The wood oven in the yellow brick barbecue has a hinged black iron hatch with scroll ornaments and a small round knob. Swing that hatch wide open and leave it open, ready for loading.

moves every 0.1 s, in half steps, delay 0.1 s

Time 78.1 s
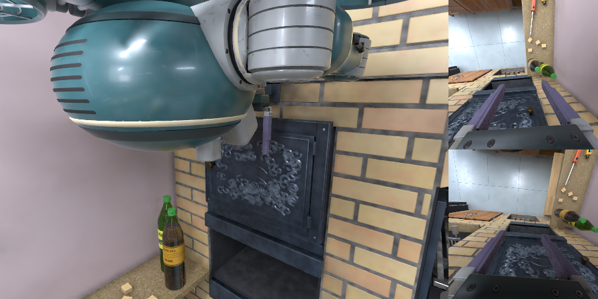C513 R516541410500600500423500564080e553487369 L457540448500600500423500564080e404489433

hold
R500494500 L500494500
R500480500e500482500 L500480500e500482500
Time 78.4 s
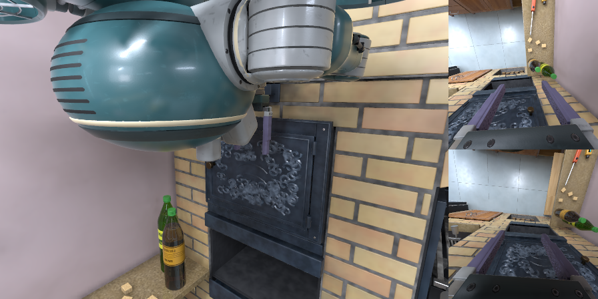C513 R516541410500600500423500564080e553487369 L457540448500600500423500564080e404489433

R500464500e500464500 L500464500e500464500
R500452500e500452500 L500450500e500454500
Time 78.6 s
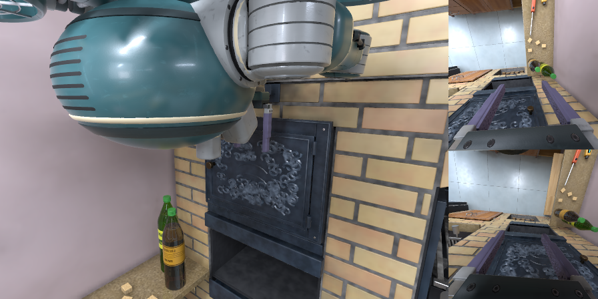C513 R516538410500600500423500564080e553486369 L457537448500600500423500564080e404487433

R500450500e500452500 L500450500e500454500
R500450500e500452500 L500450500e501454502
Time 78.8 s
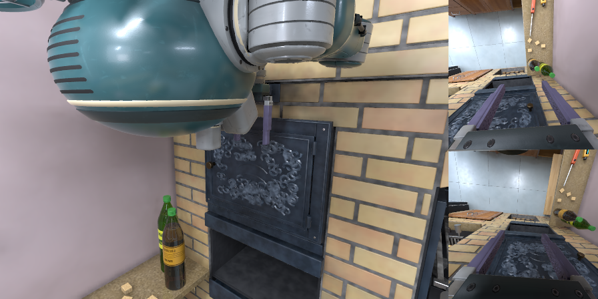C513 R516532410500600500423500564080e553479369 L457531448500600500423500564080e404480433

R500460500e500458500 L500460500e500456500
R500474500e500468500 L500474500e499464498
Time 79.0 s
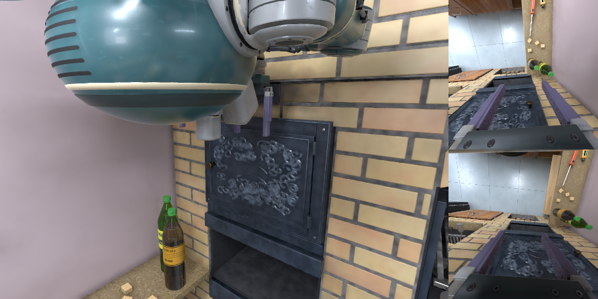C513 R516528410500600500423500564080e553476369 L457527448500600500423500564080e404478433

hold
hold
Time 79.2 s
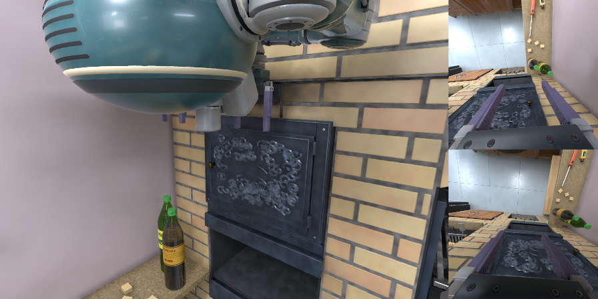C513 R516526410500600500423500564080e553473369 L457525448500600500423500564080e404474433

hold
hold
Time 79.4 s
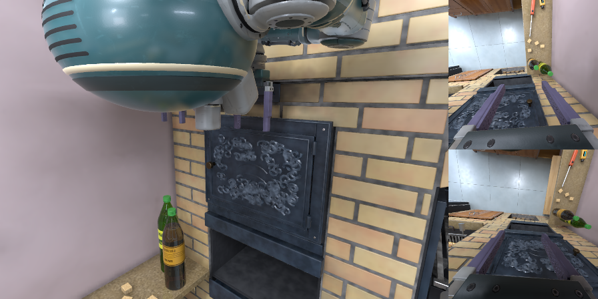C513 R516526410500600500423500564080e553472369 L457525448500600500423500564080e404473433

hold
R498502508498512504463 L511520517506500491478
R496504519497526507500 L521542534515498483500
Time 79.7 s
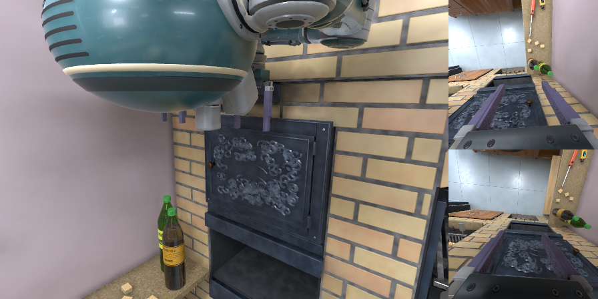C513 R516526410500600500423500564080e553472369 L457525448500600500423500564080e404474433

R495506525497534509500 L527556544521498477500
R496506527495536511500 L529558548522498476500
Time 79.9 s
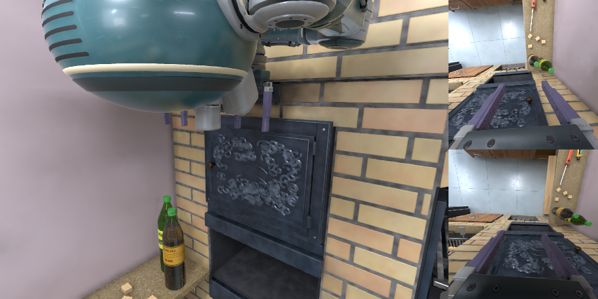C513 R516527412498600499429499570080e552473370 L459529451506600505423501563080e403474432

R494506528495538511500 L531560549523498473500
R494506528497538509500 L532558551523498473500
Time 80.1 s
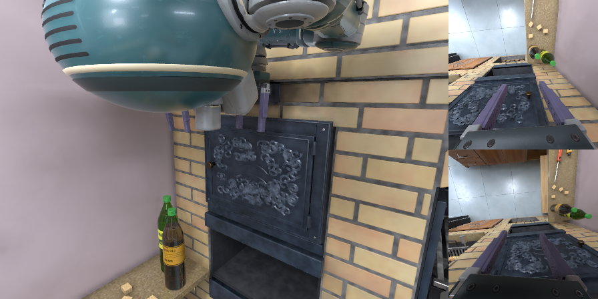C513 R516527415494600497438498578067e551473371 L462535456513598512423503563065e401475431

R494506528497538509500 L532558551523498473500
R496506529495536511500 L531558549523498473500
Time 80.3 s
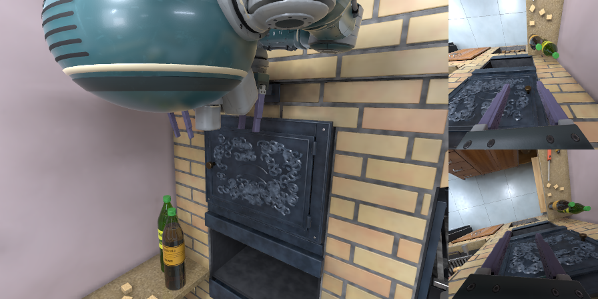C513 R515528417490599497449498586049e549474372 L465541461522596519422505563058e400476430

R494506531496536512500 L531558549524498472500
R494504531498538511500 L531558549525498473500
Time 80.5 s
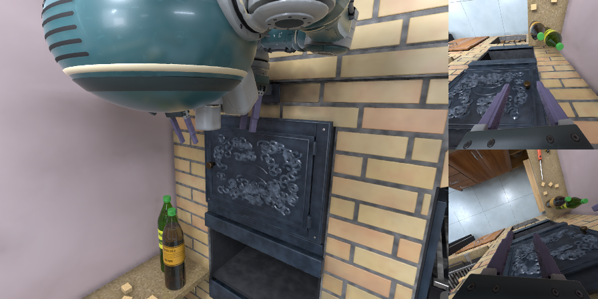C513 R515529420486599496461498592043e547475373 L468547466530592526422508563058e401477430

R494504531497538509500 L531558549524498474500
R496506529497538509500 L529554548523498473500
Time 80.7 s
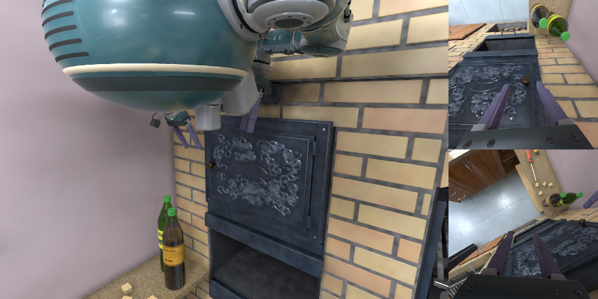C513 R514529423481598497473498596043e546475374 L471553472538586534423509563058e402479431

R496506527497534509500 L526550543521498474500
R497504521497528507500 L522542533517500479500
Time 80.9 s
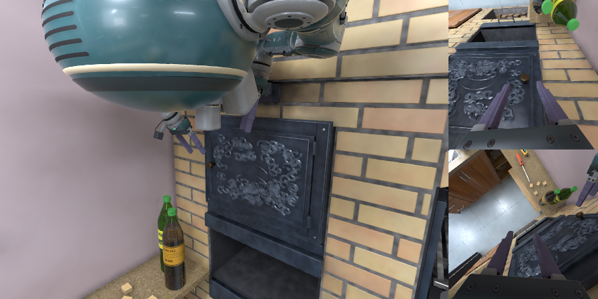C513 R513530427477597498490499599043e543476375 L475560478547577543423512563058e405485432

R497502514498518504500 L515526519511500488500
hold
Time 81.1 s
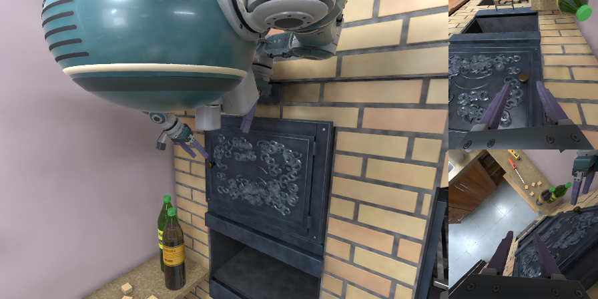C513 R513530428475597499497500600043e542476375 L476563480551573546424513564058e406487432

L501502502
hold
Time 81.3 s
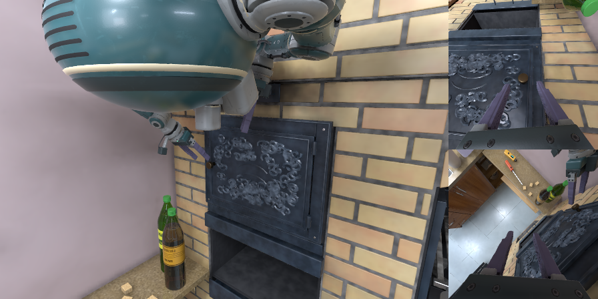C513 R513530429474597499500501600043e542476376 L477564481553571547424514564058e406488432

hold
L511512509
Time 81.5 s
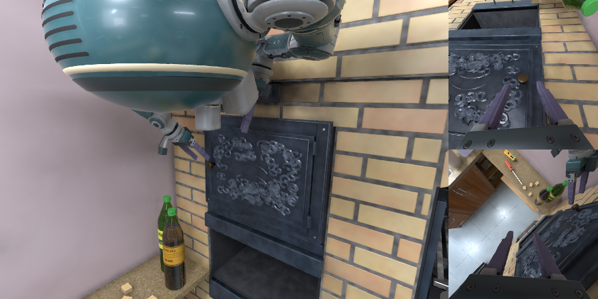C513 R513530429474597500500500600043e542476376 L477565481553571548424513564058e406489432

L528534527
L539548537497498499500
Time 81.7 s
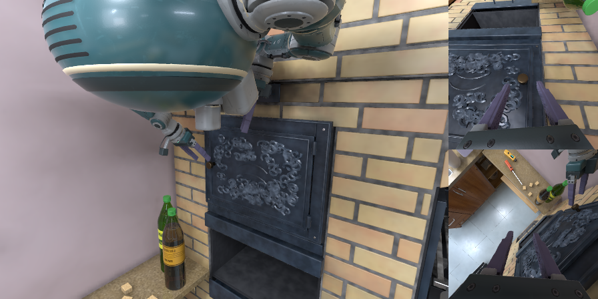C513 R513530429474597500500500600043e542476376 L479566483553571548424514564058e407489433

L538546535
L529536526500498500486
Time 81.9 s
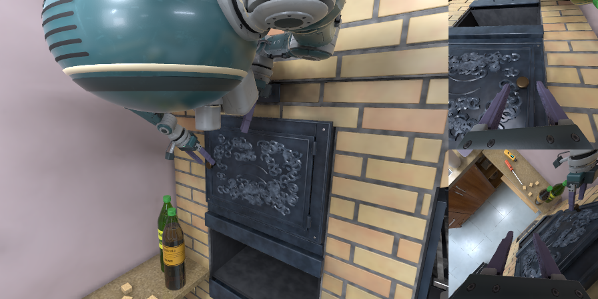C513 R513530429474597500500500600043e542476376 L483572486552571547424514563058e413494434

L519526518
L511516509500500500460
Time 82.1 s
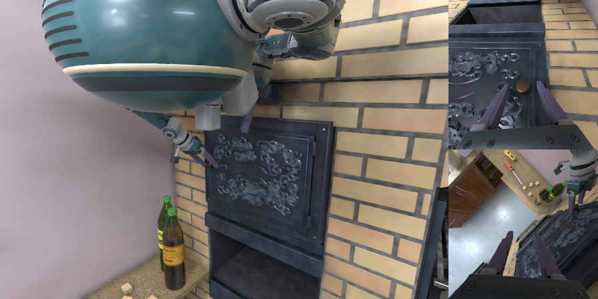C513 R513530429475597500500500600043e542476376 L486576489552571547424514563055e419498436

L505506504500500500460
L501500502500500500460
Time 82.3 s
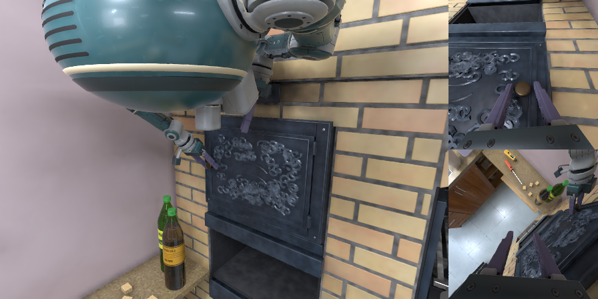C513 R513530429475597500500500600043e542476376 L486576490552571547424515563041e420498436

L500500500501500502464
L498500501
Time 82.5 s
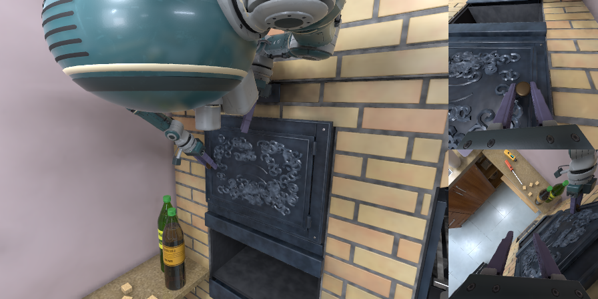C513 R513530429474597500500500600043e542476376 L487576490553571547424515563030e421498436

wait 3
L494500494501498502500
L484500484501494502500
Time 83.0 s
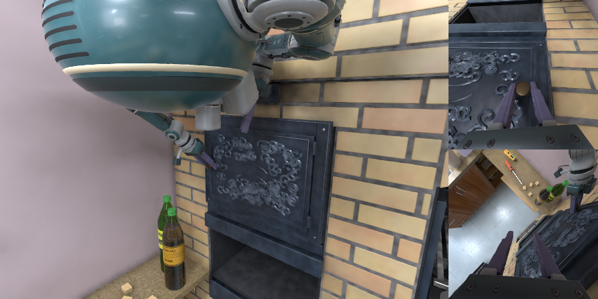C513 R513530429474597500500500600043e542476376 L487576490553571547424515563030e421498436

R499500503 L476500468501488502500
R499498503 L466500453500484500500
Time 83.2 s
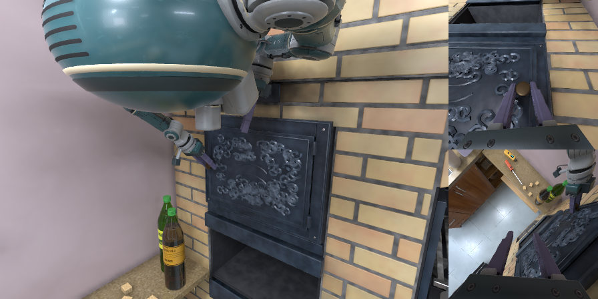C513 R513530429474597500500500600043e542476376 L486576488552571548423514562030e419499435

R501498502501498502500 L462502443500482500500
L463502438498482501500
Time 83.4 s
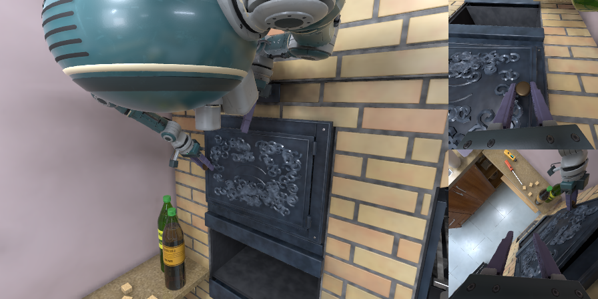C513 R513530429474597500500500600043e542476376 L481576482547570553418514555030e412501430

L464502432498480501500
L464502421500478500500
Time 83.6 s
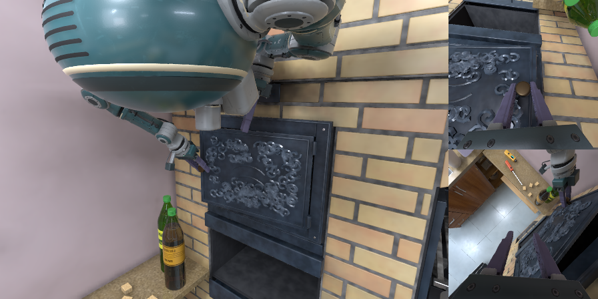C513 R513530430474596500499500600043e542476376 L477576476543571556414513549030e408501427

L467502414500476500500
R501498502 L469502410500474500500
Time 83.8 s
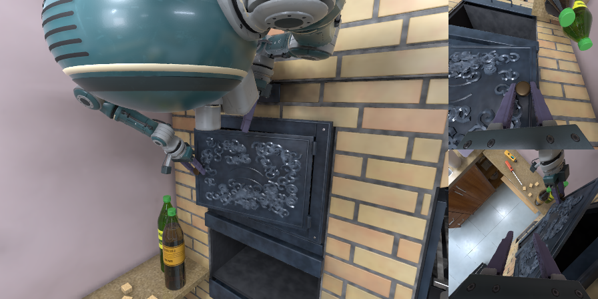C513 R513530430474596500499500600043e542476376 L473576467537570561409513540030e405502424

L475502408500476500500
L480502405500476500500
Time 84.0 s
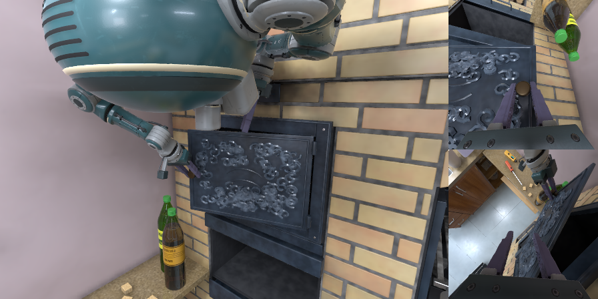C513 R513530430474596500499500600043e542476376 L471576460533570564407513533030e405504423

L484502405499476498500
R499500503 L490504403499476498500
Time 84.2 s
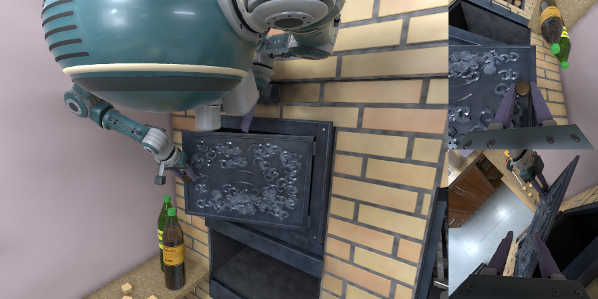C513 R513530430474596500499500600043e542476376 L468576451526570567404513524030e404508419

L495504407499476498500
R501498502 L501504415500480500500
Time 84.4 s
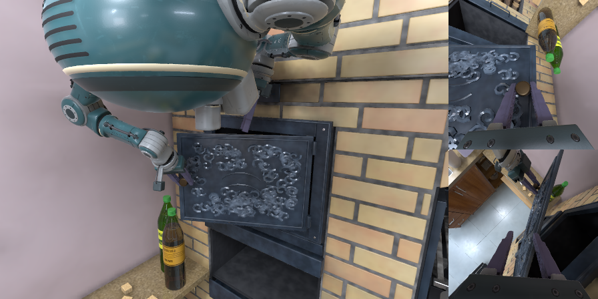C513 R513530430474596500499500600043e541476376 L466576441519569570402513514030e405513413

L504504430498484501500
L506504448498490501500
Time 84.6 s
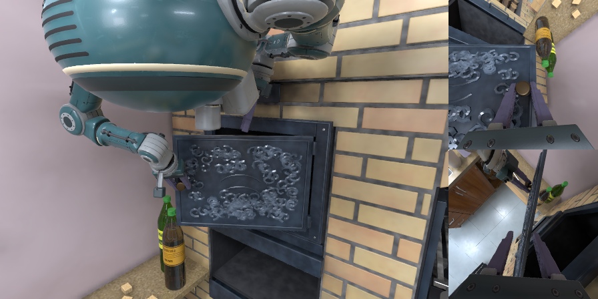C513 R513530430474596500499500600043e541476376 L465576432513569571401512506030e408519407

R500500500 L508504468498494501528
L507502481
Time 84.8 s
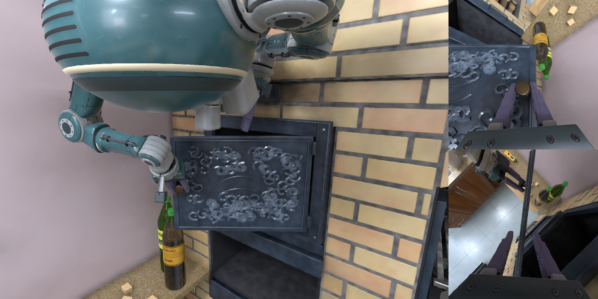C513 R513529430474596500499500600043e541476376 L465576427509569572401512500030e409522403

hold
hold
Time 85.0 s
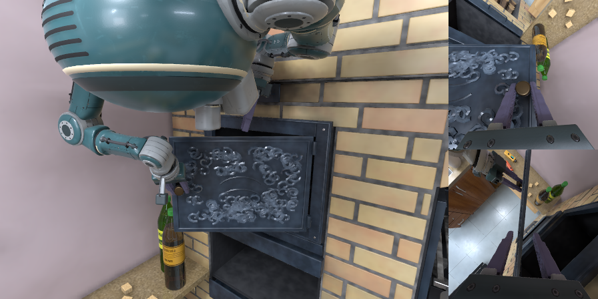C513 R513529430474596500499500600043e541476376 L465576425507569572401512498030e410523401

hold
L503502498500502500500
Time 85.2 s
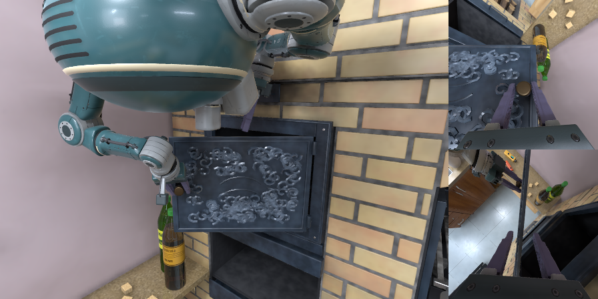C513 R513529430474596500499500600043e541476376 L466576425508569572401512499044e411523401

hold
hold
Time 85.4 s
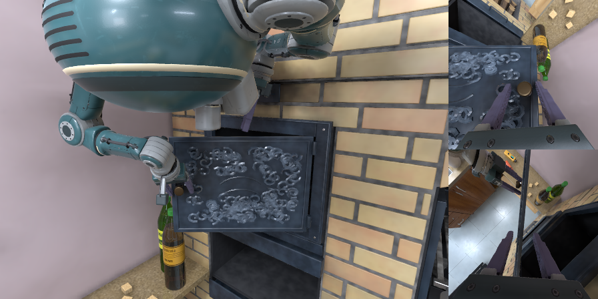C513 R513529430474596500499500600043e541476376 L466576425508569572401512499057e411523401

hold
R500530500 L492478477
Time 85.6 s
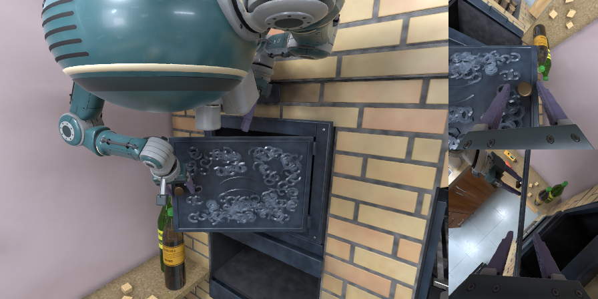C513 R513529430474596500499500600043e541476376 L466576424508569572401512499058e411523401

R499560498500500500483 L479456454
R499574498 L447452449e448476462
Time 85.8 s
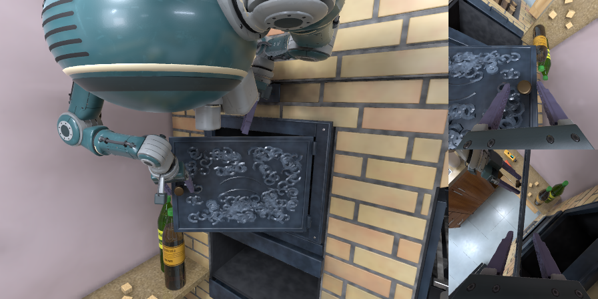C513 R513535430474596500499500600043e541479376 L464572420508569572401512500058e409523399

R499564498502498499500 L418462461e427452474
R500540493502494499500 L396478478e422430506
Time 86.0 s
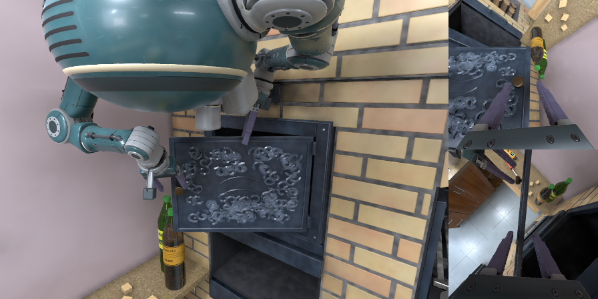C513 R513541430474596500499500600043e541481376 L459569416508569571401512499058e406521397

R502518482500490500500 L392492493
R504506459500478500500 L401498499
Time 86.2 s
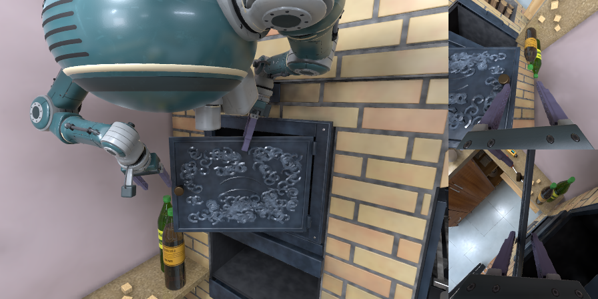C513 R513544429474597500497499600030e541483375 L449567415508569572401512500058e398515397

R508502440500468500500 L416500501
R510500426497462499500 L440500500
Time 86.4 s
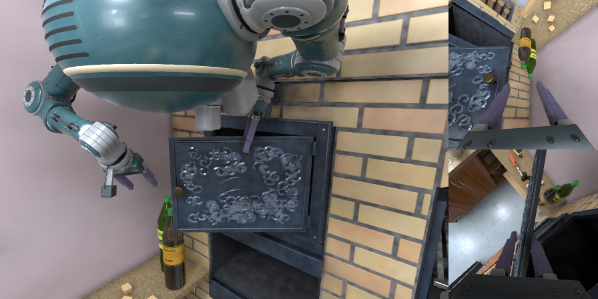C513 R513544425474597499488498599027e544484373 L439567415509569572401513500058e392507401

R515500425497460499500 L464500500
R520500429497460499500 L483500499
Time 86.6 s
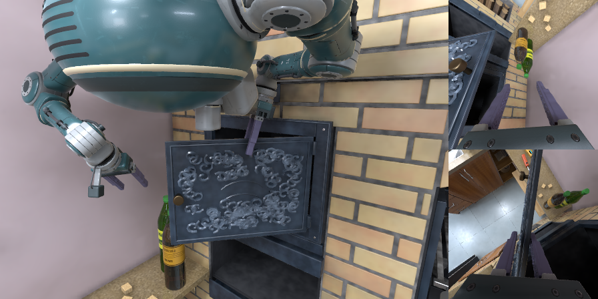C513 R515544416475597494472499596026e552485368 L433567415509569572401513500058e390501404

R525500430497460499500
R529500432500460500500
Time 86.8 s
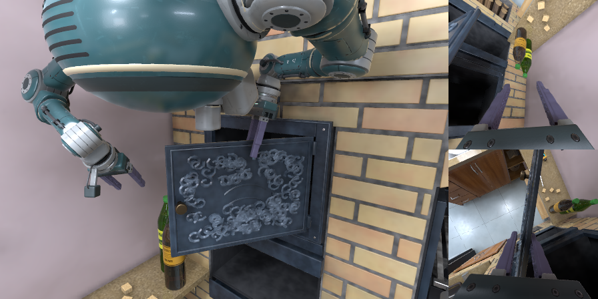C513 R517545410476597491462499593026e554485366 L432567415508569572401512500058e390500404

R535500433497460499500 L500500500
R538500438497462499500
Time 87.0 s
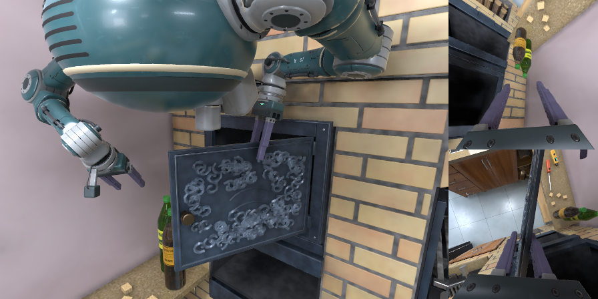C513 R520545404478597488449499586026e558486363 L432567414508569572401512500058e390500404

R542500441498460501500
R546500443500460500500
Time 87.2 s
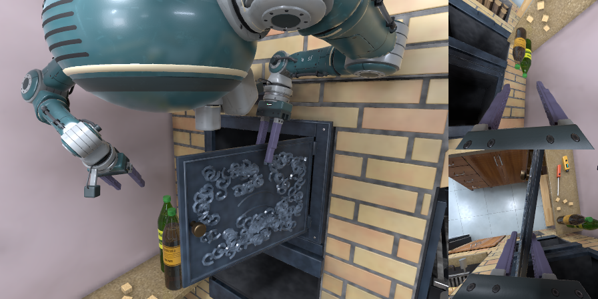C513 R525545396480597484435499576026e564485357 L432567415508569572401512499058e390500404

R549500448499462498500
R553500453499462498500
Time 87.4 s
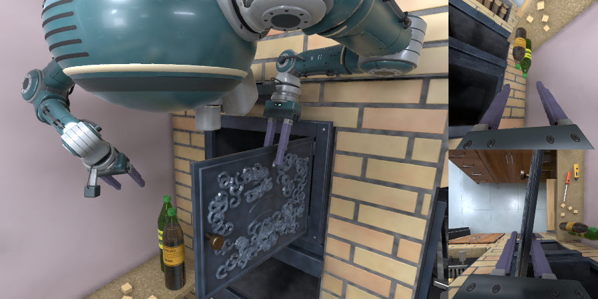C513 R530545391483597482426499567026e567485352 L432567415508569572401512499058e390500404

R557500455499460498500
R562500459499462498500
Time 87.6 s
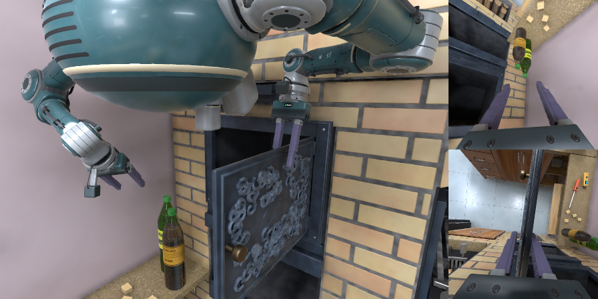C513 R536545386486597479417500556026e569484348 L432567415508569572401512500058e390500404

R562500463498462501500
R557500469498466501500
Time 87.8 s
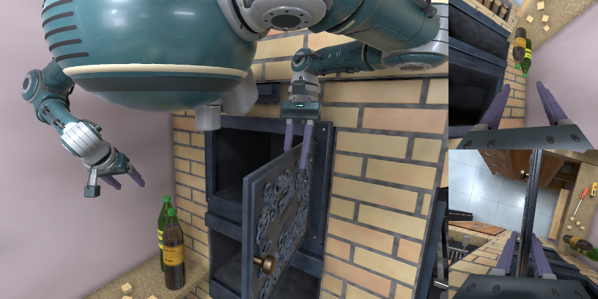C513 R540545383488597478412500547026e570484346 L432567415508569572401512500058e390500404

R548500478499470498500
R538500484499476498500
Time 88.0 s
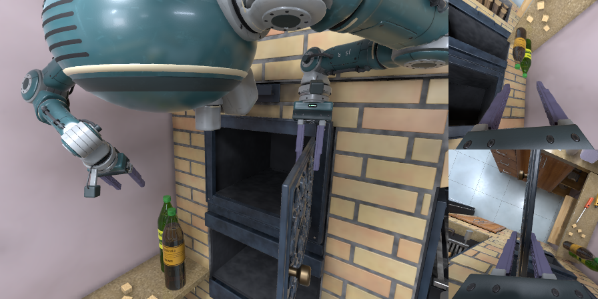C513 R547545380491597476406500534026e572483342 L432567415508569572401512500058e390500404

R529500490500482500500
R520500494500490500500
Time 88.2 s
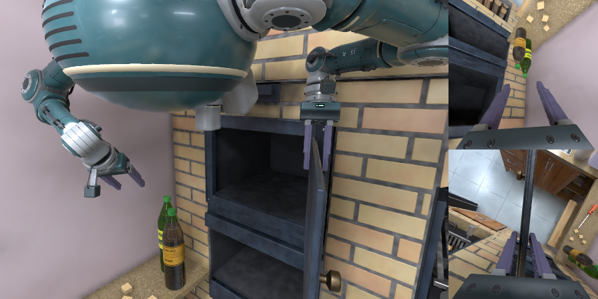C513 R550545379492597475404500529026e572483341 L432567415508569572401512500058e390500404

R512500497500494500500
R506500498
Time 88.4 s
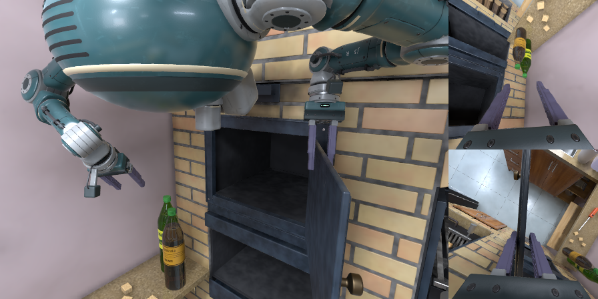C513 R552545378493597475403499526026e573482340 L432567415508569572401512499058e390500404

hold
hold
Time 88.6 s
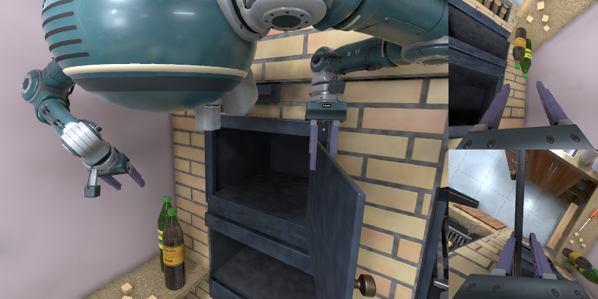C513 R552545378493597475403499525026e573482340 L432567415508569572401512499058e390500404

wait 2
R500486500501500497532
R499468498
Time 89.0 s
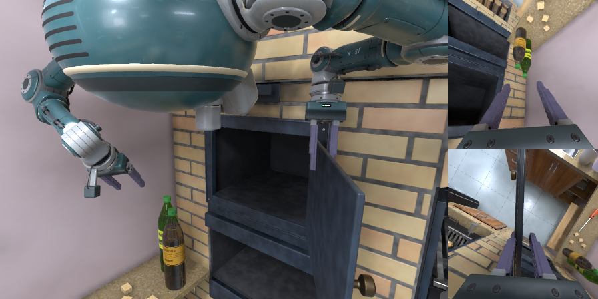C513 R552545378493597475403499525026e573482340 L432567415508569572401512499058e390500404

R501438497
R507418493e507444493
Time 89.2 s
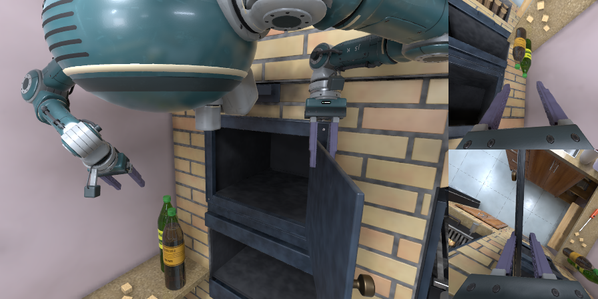C513 R552542378494597475403501525026e573481340 L432567415508569572401512499058e390500404

R527424472e512446471
R550444449e513456441 Le502500499
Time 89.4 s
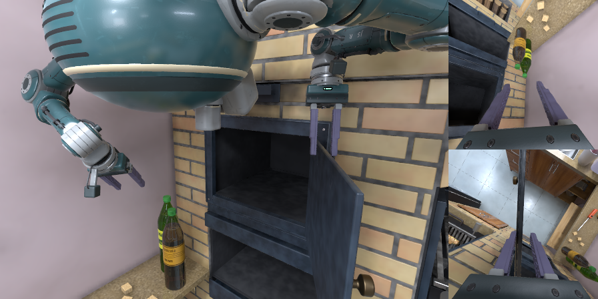C513 R553531377494597476403501525039e574473337 L432567415508569572401512500058e390500404

R567468431e513468419
R573484425
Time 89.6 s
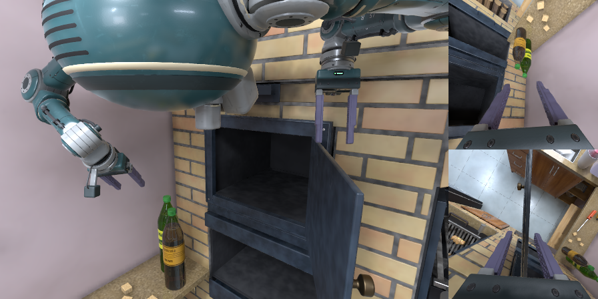C513 R559526371494597476403501525056e576470329 L432567415508569572401512499058e390500404

R564494433
R550498449
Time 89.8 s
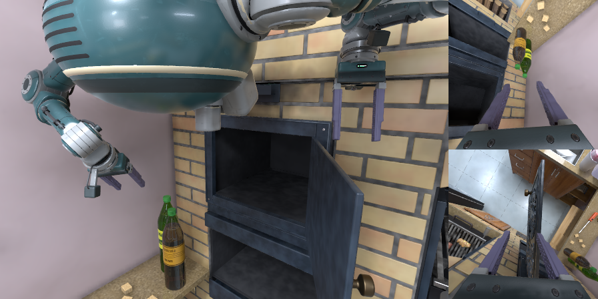C513 R566525363494597476403500525058e576470321 L432567415508569572401512499058e390501404

R528500474
R511500491
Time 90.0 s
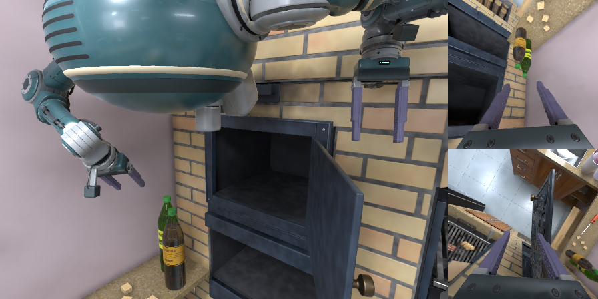C513 R570525360494597476403500525058e576470319 L432567415508569572401512499058e390500404

hold
hold
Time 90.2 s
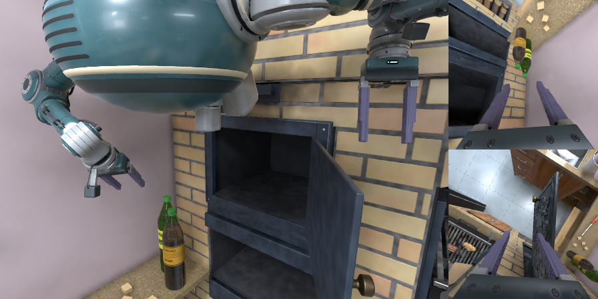C513 R571525358494597476403500525058e576470317 L432567415508569572401512499058e390501404

hold
hold
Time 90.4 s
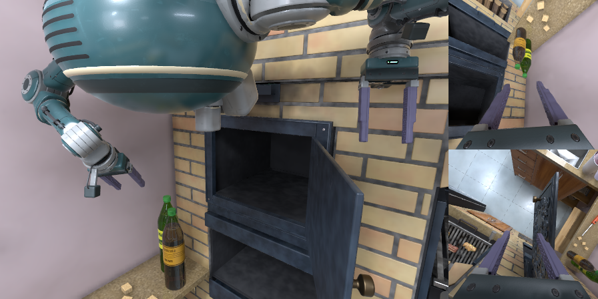C513 R571525358494597475403500525058e576470318 L432567415508569572401512499058e390501404

hold
hold
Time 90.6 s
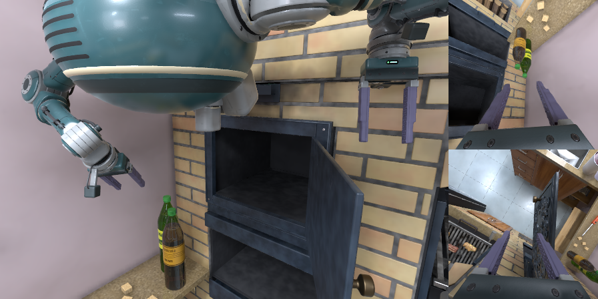C513 R571525358494597475403500525058e576470318 L432567415508569572401512499058e390501404

hold
hold
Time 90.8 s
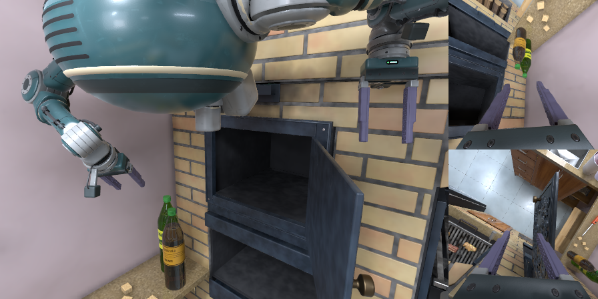C513 R571525358494597475403500525058e576470318 L432567415508569572401512499058e390501404

hold
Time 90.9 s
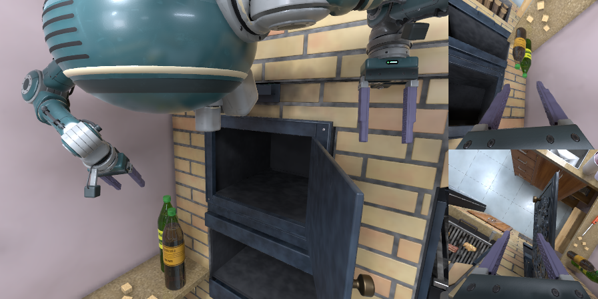C513 R571525358494597475403500525058e576470318 L432567415508569572401512499058e390501404

hold
hold
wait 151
done
